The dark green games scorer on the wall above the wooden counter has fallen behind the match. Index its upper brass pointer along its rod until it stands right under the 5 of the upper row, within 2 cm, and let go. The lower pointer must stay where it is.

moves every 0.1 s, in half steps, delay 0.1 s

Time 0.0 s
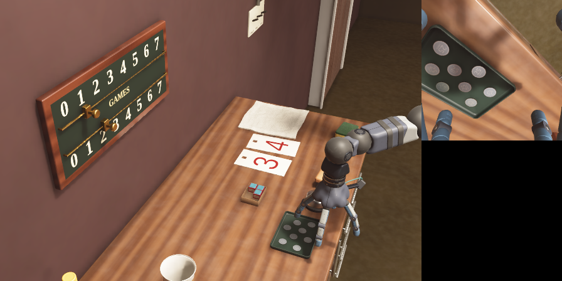C533 R584739511500600500456500410150t500414647i586500647m500586647r414500647e646668533

hold
R490494502499502504500t500504500i496500500m500496500r504500500
R477486508496504509500t500507500i493500500m500493500r507500500
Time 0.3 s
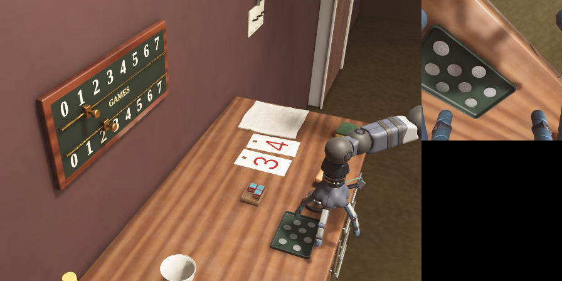C533 R583739511499600500456499410150t500415647i585500647m500585647r415500647e646668533

R462478513496506515500t500510500i490500500m500490500r510500500
R449468519493510520500t500510500i490500500m500490500r510500500
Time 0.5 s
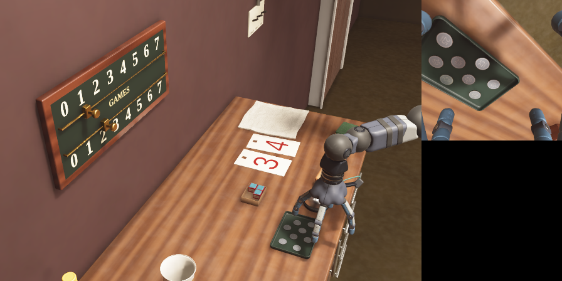C533 R579736513493600498454495411141t500421647i578500647m500578647r422500647e646668534

R437458521492512527500t500509500i490500500m500490500r510500500
R431450523492512533500t500506500i490500500m500490500r510500500
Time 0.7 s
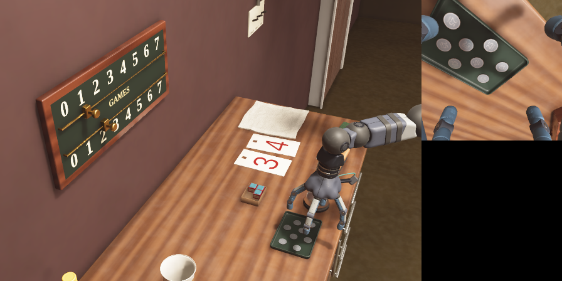C533 R571732515484599495451487414128t500428647i572500647m500572647r428500647e646668536

R433446522492512535500t500505500i489500500m500489500r511500500
R434444524492512535500t500505500i489500500m500489500r511500500
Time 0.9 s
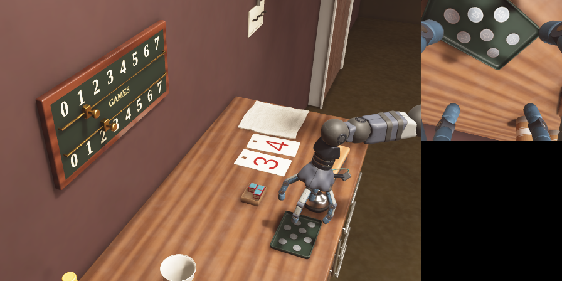C533 R564726517471595493449478417119t500431647i566500647m500566647r434500647e647669536

R434442524494514534500t500507500i489500500m500489500r511500500
R438440525496514536500t500508500i489500500m500489500r511500500
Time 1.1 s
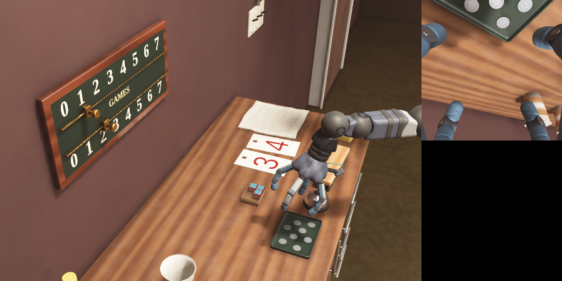C533 R556719520458590492448469420108t500435647i559500647m500559647r441500647e648669537

R442438522496512536500t500508500i489500500m500489500r511500500
R446436523496512536500t500508500i489500500m500489500r511500500
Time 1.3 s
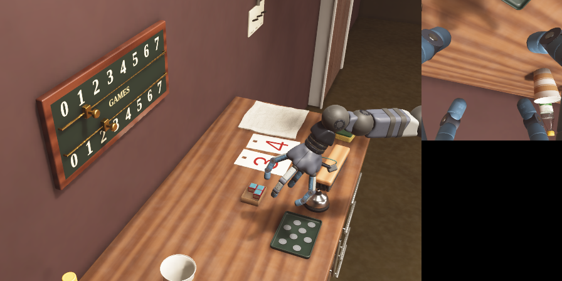C533 R549712523446584493450461423097t500440647i553500647m500553647r447500647e648670537

R446432525498514535500t500508500i488500500m500488500r512500500
R451432526500514535500t500508500i488500500m500488500r512500500
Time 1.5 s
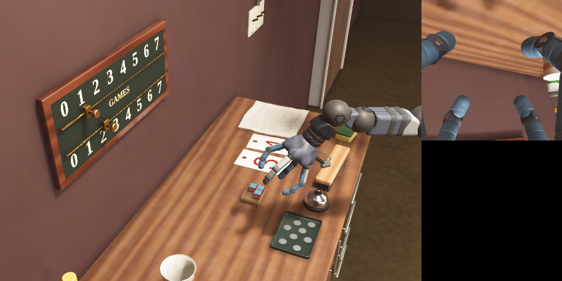C533 R543704526435576496451454426085t500445647i546500647m500546647r454500647e649670537

R453430526500514535500t500509500i488500500m500488500r512500500
R455428527502516534500t500510499i488500499m500488499r512500499
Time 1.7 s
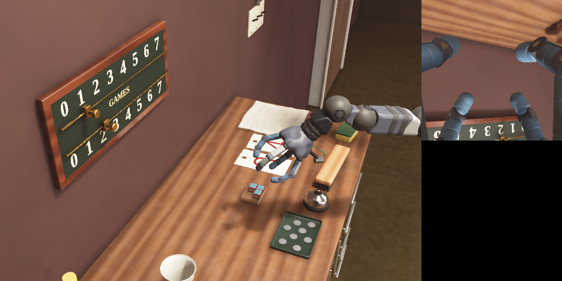C533 R537696529426567499454448428073t500450647i539500647m500539647r461500647e648670536

R458426529502516534500t500511499i488500499m500488499r512500499
R462424530504516534500t500511500i494500500m500494500r506500500
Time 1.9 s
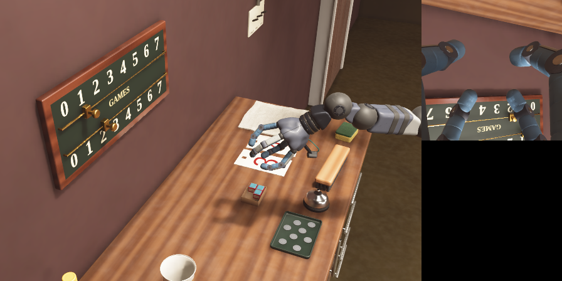C533 R532688532418556505457442431059t500457646i532500647m500532647r468500647e648669535

R468424530504518534500t500511500i495500500m500495500r505500500
R470420528506518534500t500511500i497500500m500497500r503500500
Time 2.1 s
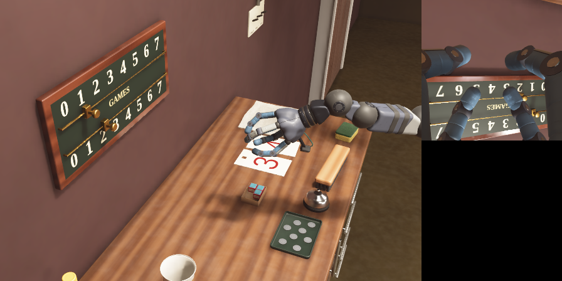C533 R528679536412545511460438432049t500464647i529500647m500529647r471500647e647669534

R472418529506520534500t500501499i497500499m500497499r503500499
R474418529506520532500t500508497i485500495m500485495r515500495
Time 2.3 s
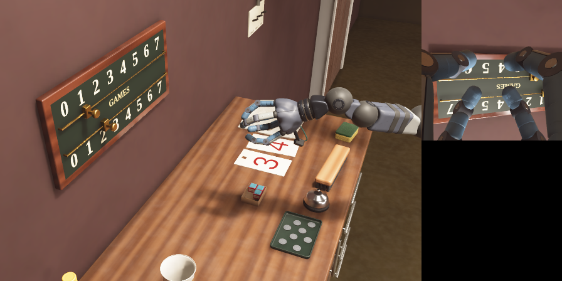C533 R525669539408533519463435434042t500469646i527500646m500527646r473500646e645667533

R480416528508520531500t500501500i499500500m500499500r501500500
R482412527508520531500t500502501
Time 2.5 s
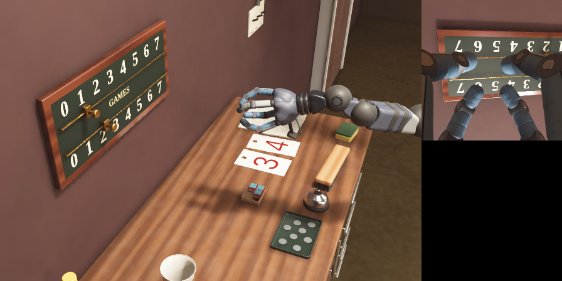C533 R523660543406522526466433434032t500472645i520500644m500520644r480500644e643666531

R485418522507520527500t500501501
R488426519506518523500t500503499i496500498m500496498r504500498
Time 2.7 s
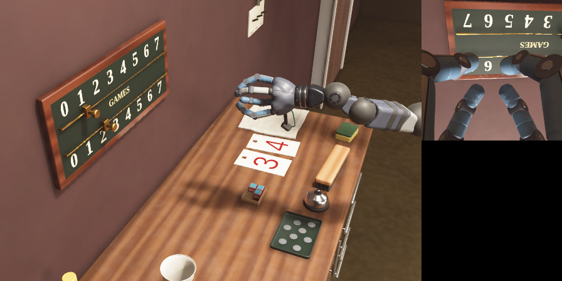C533 R521650546407511534468431435038t500471646i525500646m500525646r475500646e640663529

R493442514505514519500t500510496i484500493m500484493r516500493
R496460509503510514500t500501501i502500501m500502501r498500501
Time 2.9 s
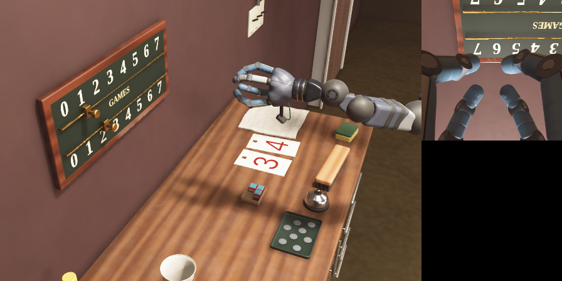C533 R520643548408504539470430436029t500475645i519500644m500519644r481500644e638661528

R497476505502504508500t500502500i499500500m500499500r501500500
Rt500496503i510500504m500510504r490500504
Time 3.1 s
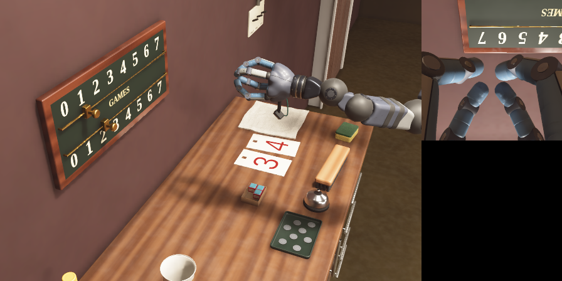C533 R520640548409500541471429436029t500476645i520500645m500520645r480500645e637660528

Rt500498501
Ri506500502m500506502
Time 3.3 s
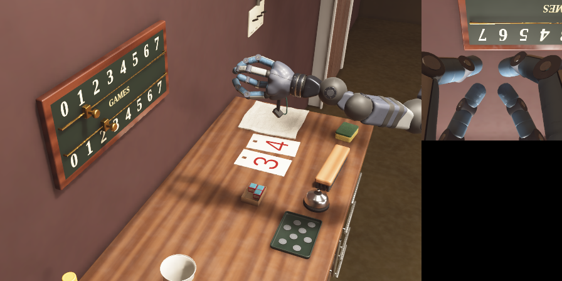C533 R520640548409500541471429436034t500474646i524500646m500524646r476500646e637660528

hold
B501503500
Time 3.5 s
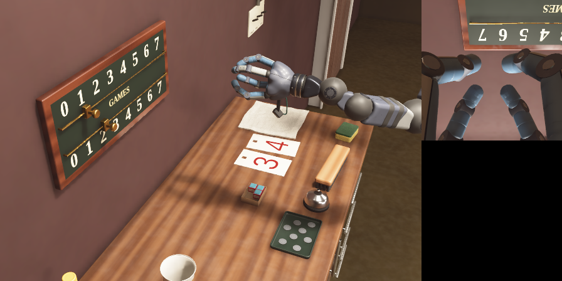C533 R520640548409500541471429436036t500474646i526500647m500526647r474500646e637660528

Rr499500500 B504510500
B508520500
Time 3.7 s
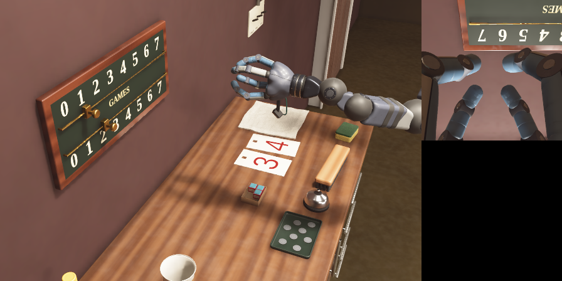C533 R519640547409500541471429435037t500474646i526500647m500526647r474500647e635661526

B512530500
B515539500
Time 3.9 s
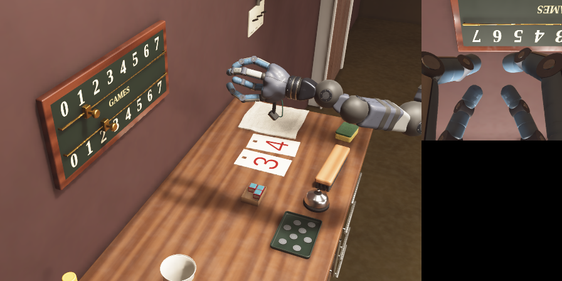C533 R514640543409500541471429435037t500474646i526500647m500526647r474500647e630661522

B518546500
B521552500
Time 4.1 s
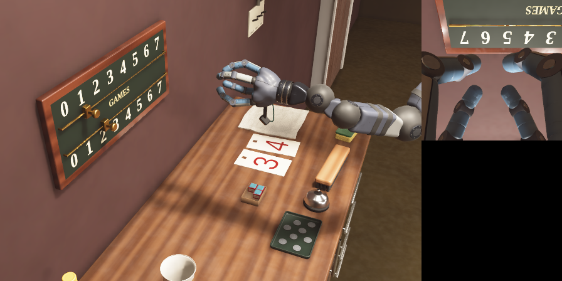C533 R506640535409500541471429435037t500474646i526500647m500526647r474500647e623661515

B523557500
B524560500
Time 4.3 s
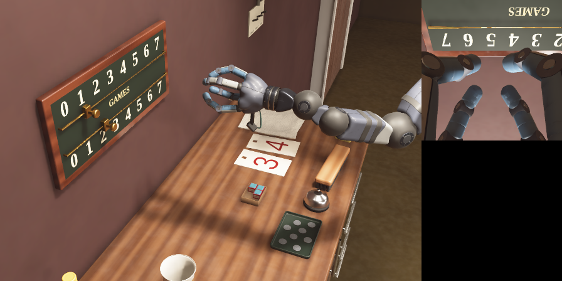C533 R496640526409500541471429435037t500474646i526500647m500526647r474500647e612661506

B524561500
B524560499
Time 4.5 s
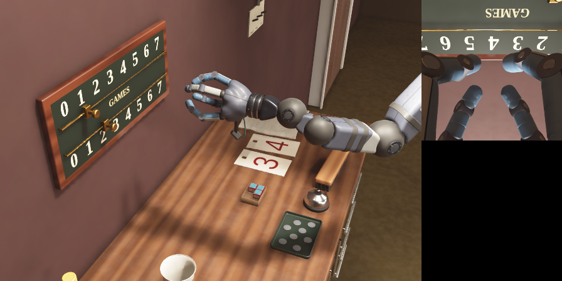C533 R485640516409500541471429435037t500474646i526500647m500526647r474500647e602661496

B524558499
B522555500
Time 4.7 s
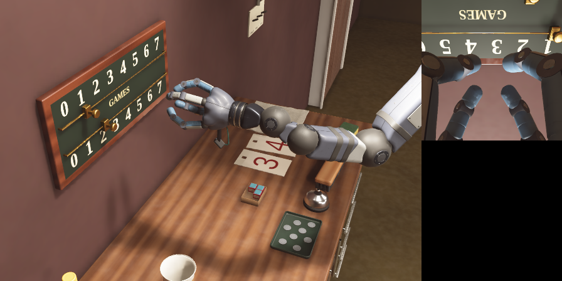C533 R474640507409500541471429436037t500474646i526500647m500526647r474500647e591661486

B520549500
B517543500
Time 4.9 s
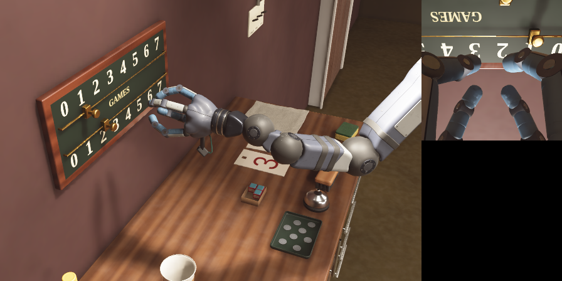C533 R465640499409500541471429436037t500474646i526500647m500526647r474500647e582660478

B514535500
B510526500
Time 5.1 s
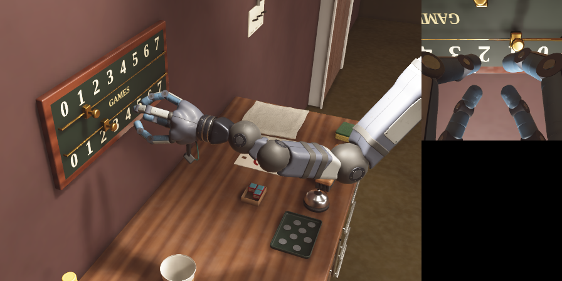C533 R459640493409500541471429436037t500474646i526500647m500526647r474500647e575660472

B507516500
B503507500
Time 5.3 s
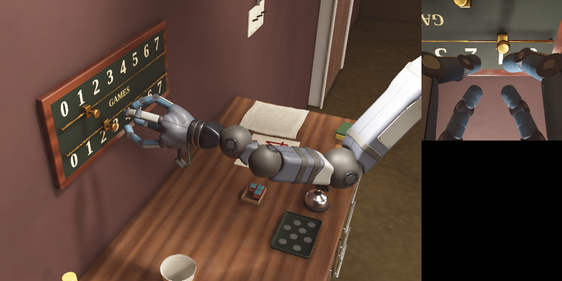C533 R456640490409500541471429436037t500474646i526500647m500526647r474500647e572660469

hold
hold
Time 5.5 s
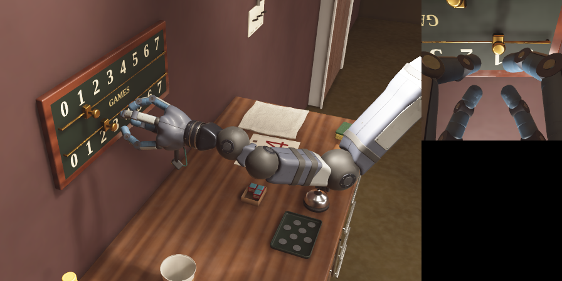C533 R455640490409500541471429436037t500474646i526500647m500526647r474500647e572660469

hold
hold
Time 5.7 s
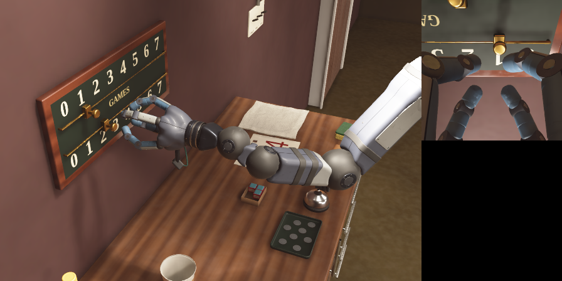C533 R455640490409500541471429436037t500474646i526500647m500526647r474500647e572660469

R482500502
R460498506
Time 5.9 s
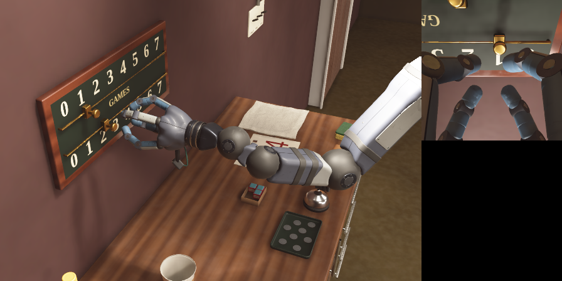C533 R454640490409500541471429436037t500474646i526500647m500526647r474500647e571660469

R439496511
R428498518
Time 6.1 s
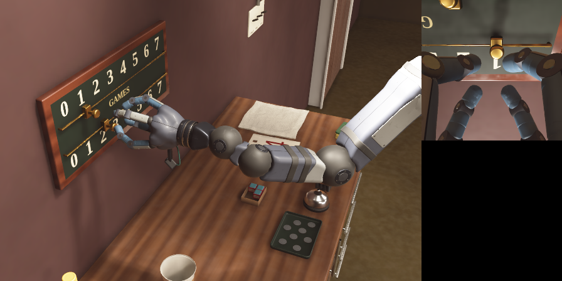C533 R447640491409500541471429436037t500474646i526500647m500526647r474500647e566655469

R433498520
R447498519t500501500i498500500m500498500r502500500
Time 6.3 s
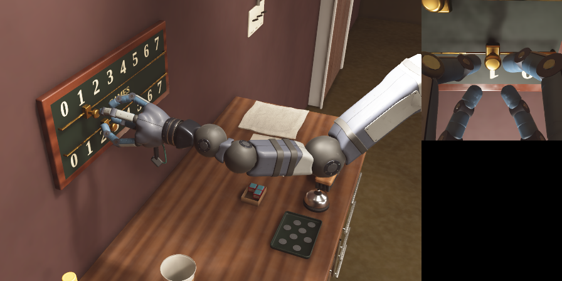C533 R440639493409500541471429436037t500474646i526500647m500526647r474500647e560649470

R466500514t500505500i495500500m500495500r505500500
R482500509t500508500i491500500m500491500r508500500
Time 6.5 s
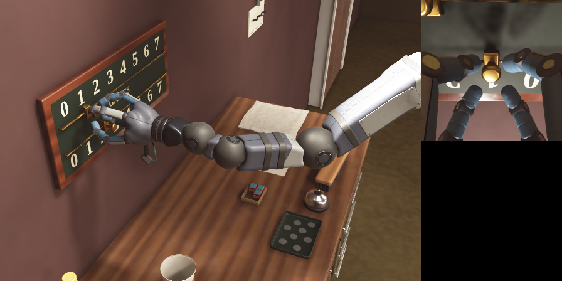C533 R436639495409500541471429436034t500475646i525500647m500525647r475500647e557646471

R493502504t500505500i495500500m500495500r505500500
R496500501t500505500i494500500m500494500r505500500
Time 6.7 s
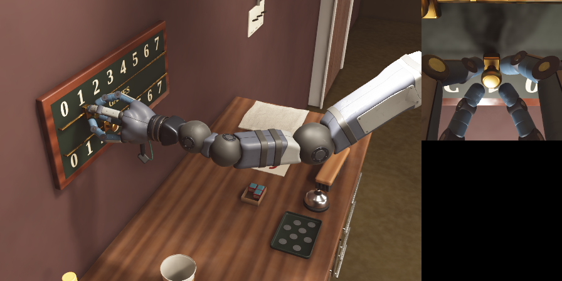C533 R435639495409500541471429436024t500480647i520500647m500520647r480500647e556645471

Rt500501500i498500500m500498500r501500500
Rt500510495i484500492m500484492r515500492
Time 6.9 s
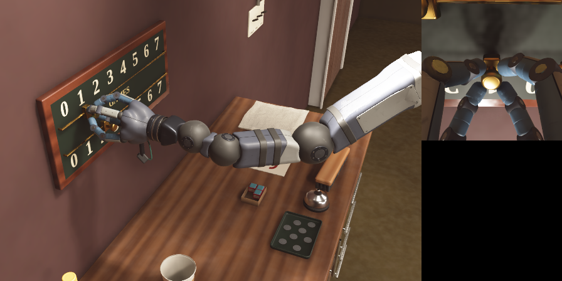C533 R434639495409500541471429436021t500481647i519500647m500518647r481500647e556644471

R500498502t500514492i479500488m500480488r520500489
R505498511t500511494i484500491m500485492r514500492
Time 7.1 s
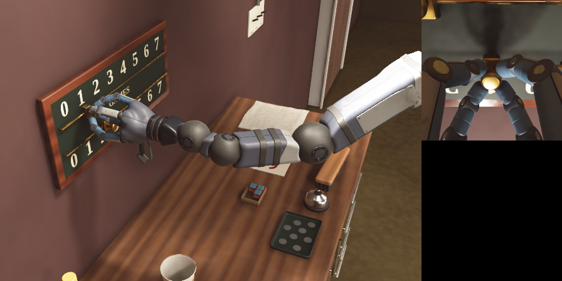C533 R434639496409500541471429436017t500483646i517500646m500515645r484500645e556644472

R512498522t500512494i482500490m500484491r515500492
R520498538t500515492i478500487m500481488r519500489
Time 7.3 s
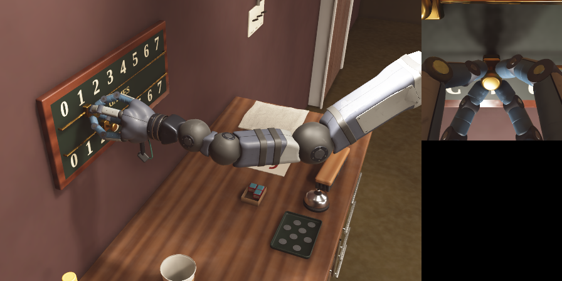C533 R435639498409500541471429436017t500483646i517500646m500515645r484500645e557646473

R526498555t500517490i475500484m500477486r522500487
R534498570t500519489i472500482m500475484r525500485
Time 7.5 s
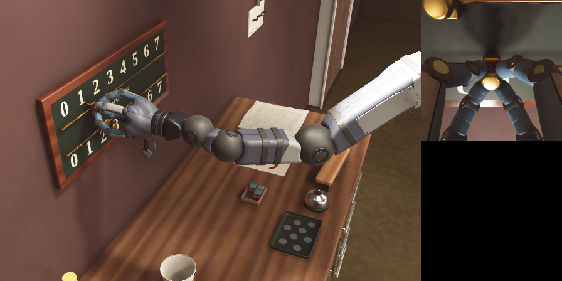C533 R438639504409501541471429436016t500483646i517500646m500515645r485500645e559650476

R537498577t500521487i469500479m500472481r527500482
R538498581
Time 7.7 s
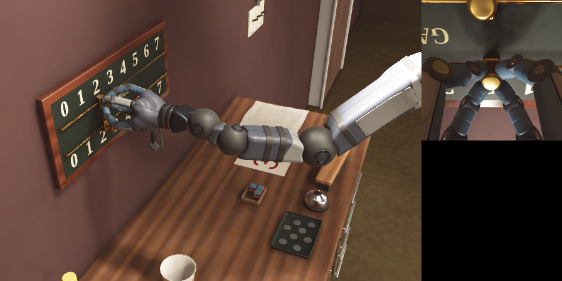C533 R442639512409501541471429436016t500483645i516500646m500515645r485500644e562654481

R541500583
R541498583t500521487r527500482
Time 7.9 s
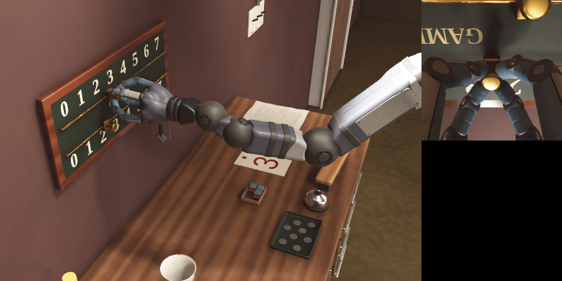C533 R446639521409500541471429436016t500483645i516500646m500515645r485500644e566657486

R541498583
R540498581i468499478m500471480r528499481
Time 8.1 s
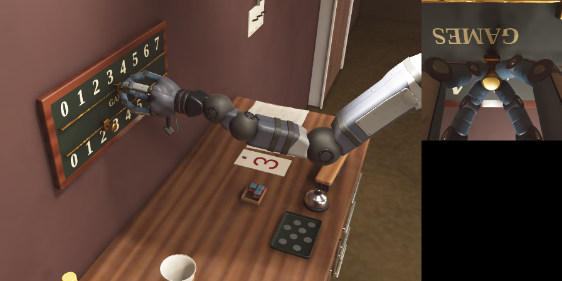C533 R450639530409500541471429436016t500483645i516500646m500515645r485500644e569659491

R540498579
R536498572
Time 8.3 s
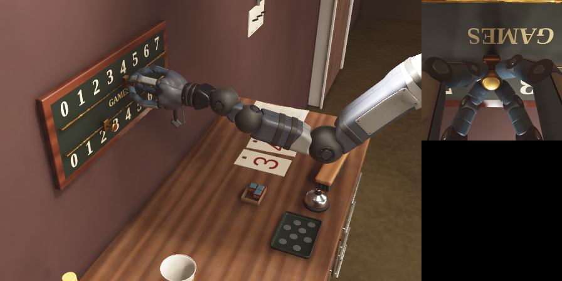C533 R453639539409500541471429436016t500483645i516500646m500515645r485500644e571661496

R531500560
R525500543
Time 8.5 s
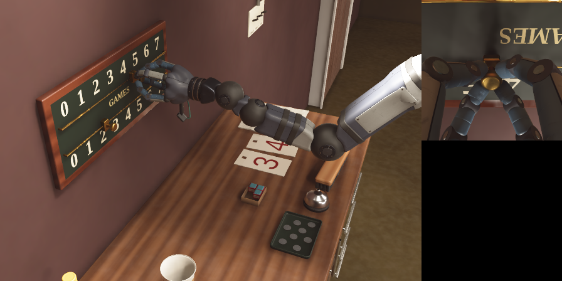C533 R456639546409500541471429436016t500483645i516500646m500515645r485500644e573662500

R517498529t500517491i475500485m500478487r522500487
R513498518t500506497i491500496m500492496r508500496
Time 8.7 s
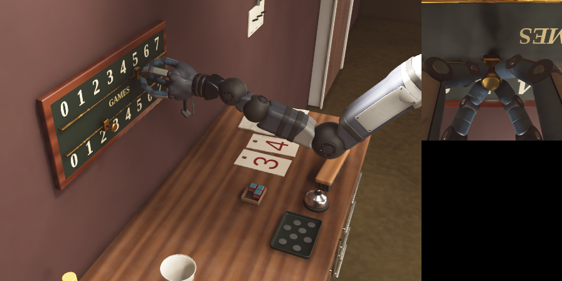C533 R458639549409500541471429436016t500483645i516500646m500515645r485500644e574662502

R508498508t500499500i501500500m500501500r499500500
R505500503
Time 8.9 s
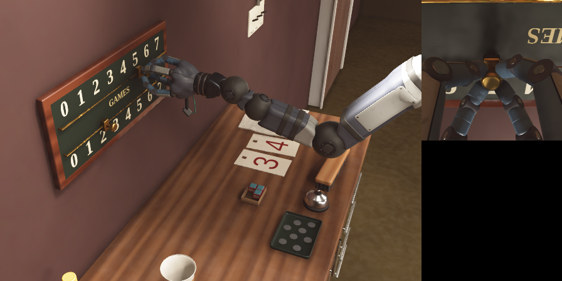C533 R459639550409500541471429436018t500482646i518500646m500516645r484500645e575662502

R504500501t500500499
Rt500500499i500500499m500500499r500500499
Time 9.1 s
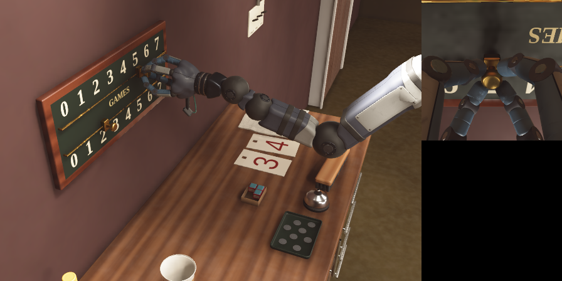C533 R459639550409500541471429436020t500481646i519500647m500517646r483500645e575662502

Rt500497500i501500499m500502499r497500500
Rt500497500i501500499
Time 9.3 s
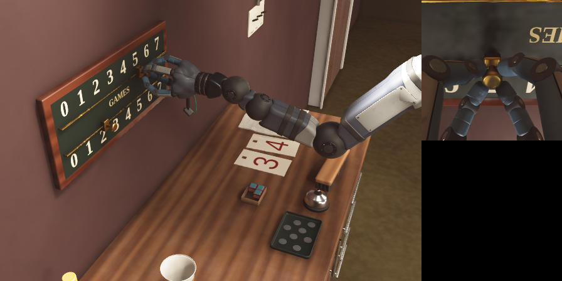C533 R459639550409500541471429436021t500480645i520500646m500517645r483500644e575662502

Rt500499500i501500499r498500500
R507500496t500498500i503500500m500503500r497500500
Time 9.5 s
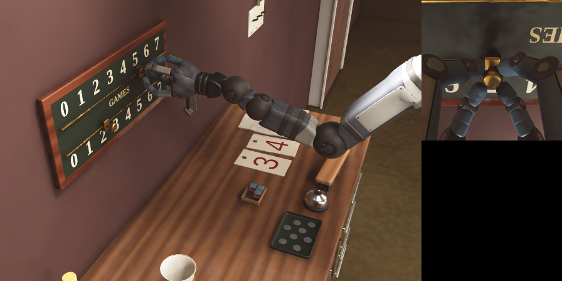C533 R459639550409500541471429436024t500479645i520500646m500518645r481500645e575662502

R524500490t500496501i505500501m500506501r495500501
R545500481i505500501m500507502r494500502
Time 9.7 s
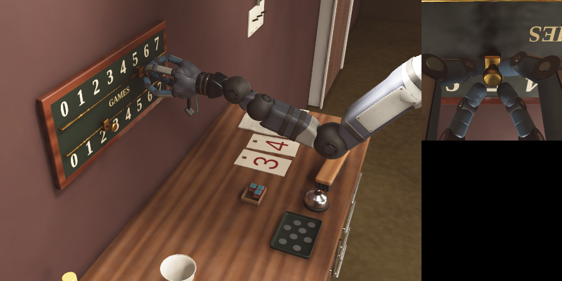C533 R462639549409500541471429436028t500477646i522500646m500521645r479500645e577664501

R567500469t500497501
R574500466r497500501
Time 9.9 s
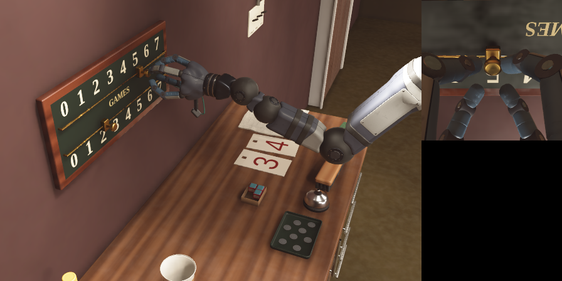C533 R469639546409500541471429436034t500475646i525500646m500525646r476500646e583668499

R571500468t500499500i501500500
R555500474t500499500i501500500r498500500
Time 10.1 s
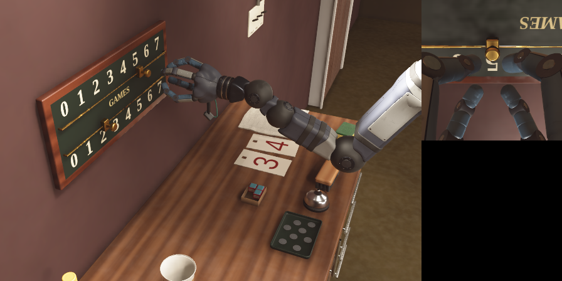C533 R477639543409500541471429436035t500474646i526500646m500526646r475500646e589672496

R537500483r499500500
R519498493
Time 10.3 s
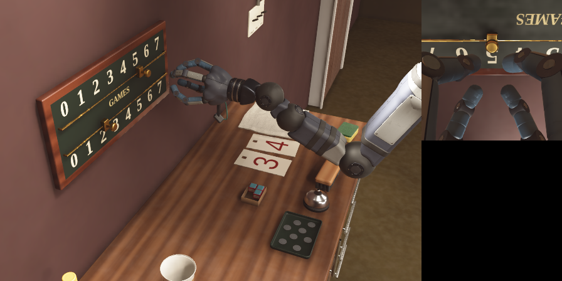C533 R481639540409500541471429436036t500474646i526500646m500526646r474500646e592673495

R506500499
R500500500
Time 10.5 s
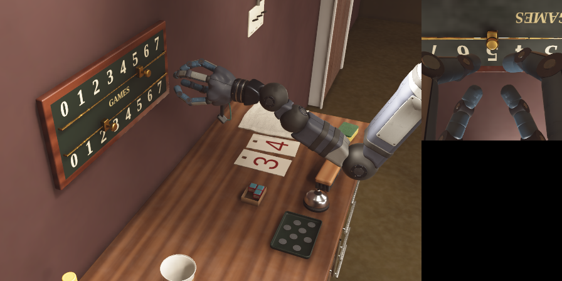C533 R482639540409500541471429436036t500474646i526500646m500526646r474500646e593674495

hold
hold
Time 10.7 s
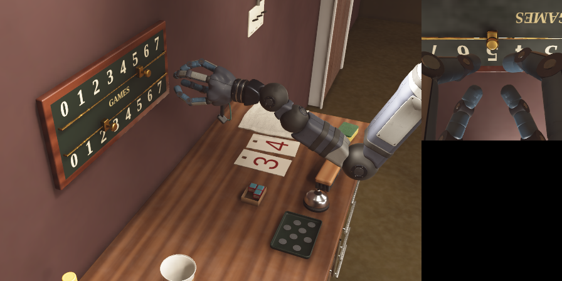C533 R482639540409500541471429436036t500474646i526500646m500526646r474500646e593674495

hold
hold
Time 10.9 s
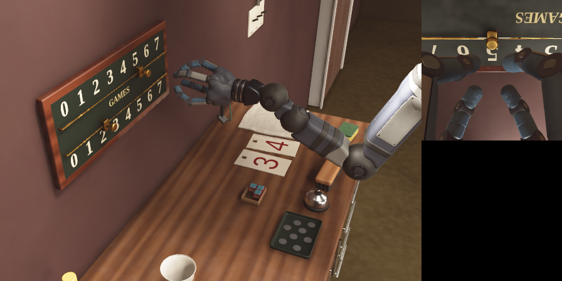C533 R482639540409500541471429436036t500474646i526500646m500526646r474500646e593674495

hold
hold
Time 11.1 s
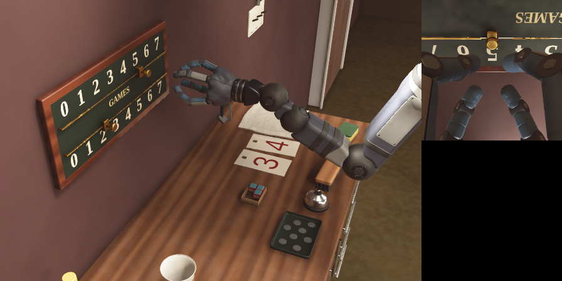C533 R482639540409500541471429436036t500474646i526500646m500526646r474500646e593674495

hold
hold
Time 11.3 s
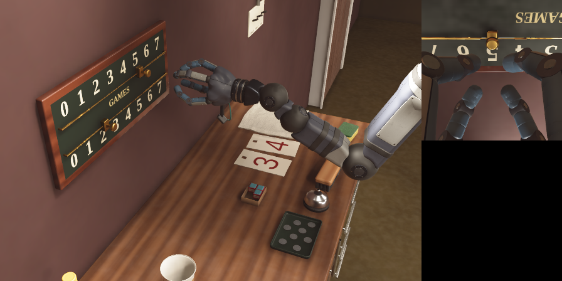C533 R482639540409500541471429436036t500474646i526500646m500526646r474500646e593674495

done
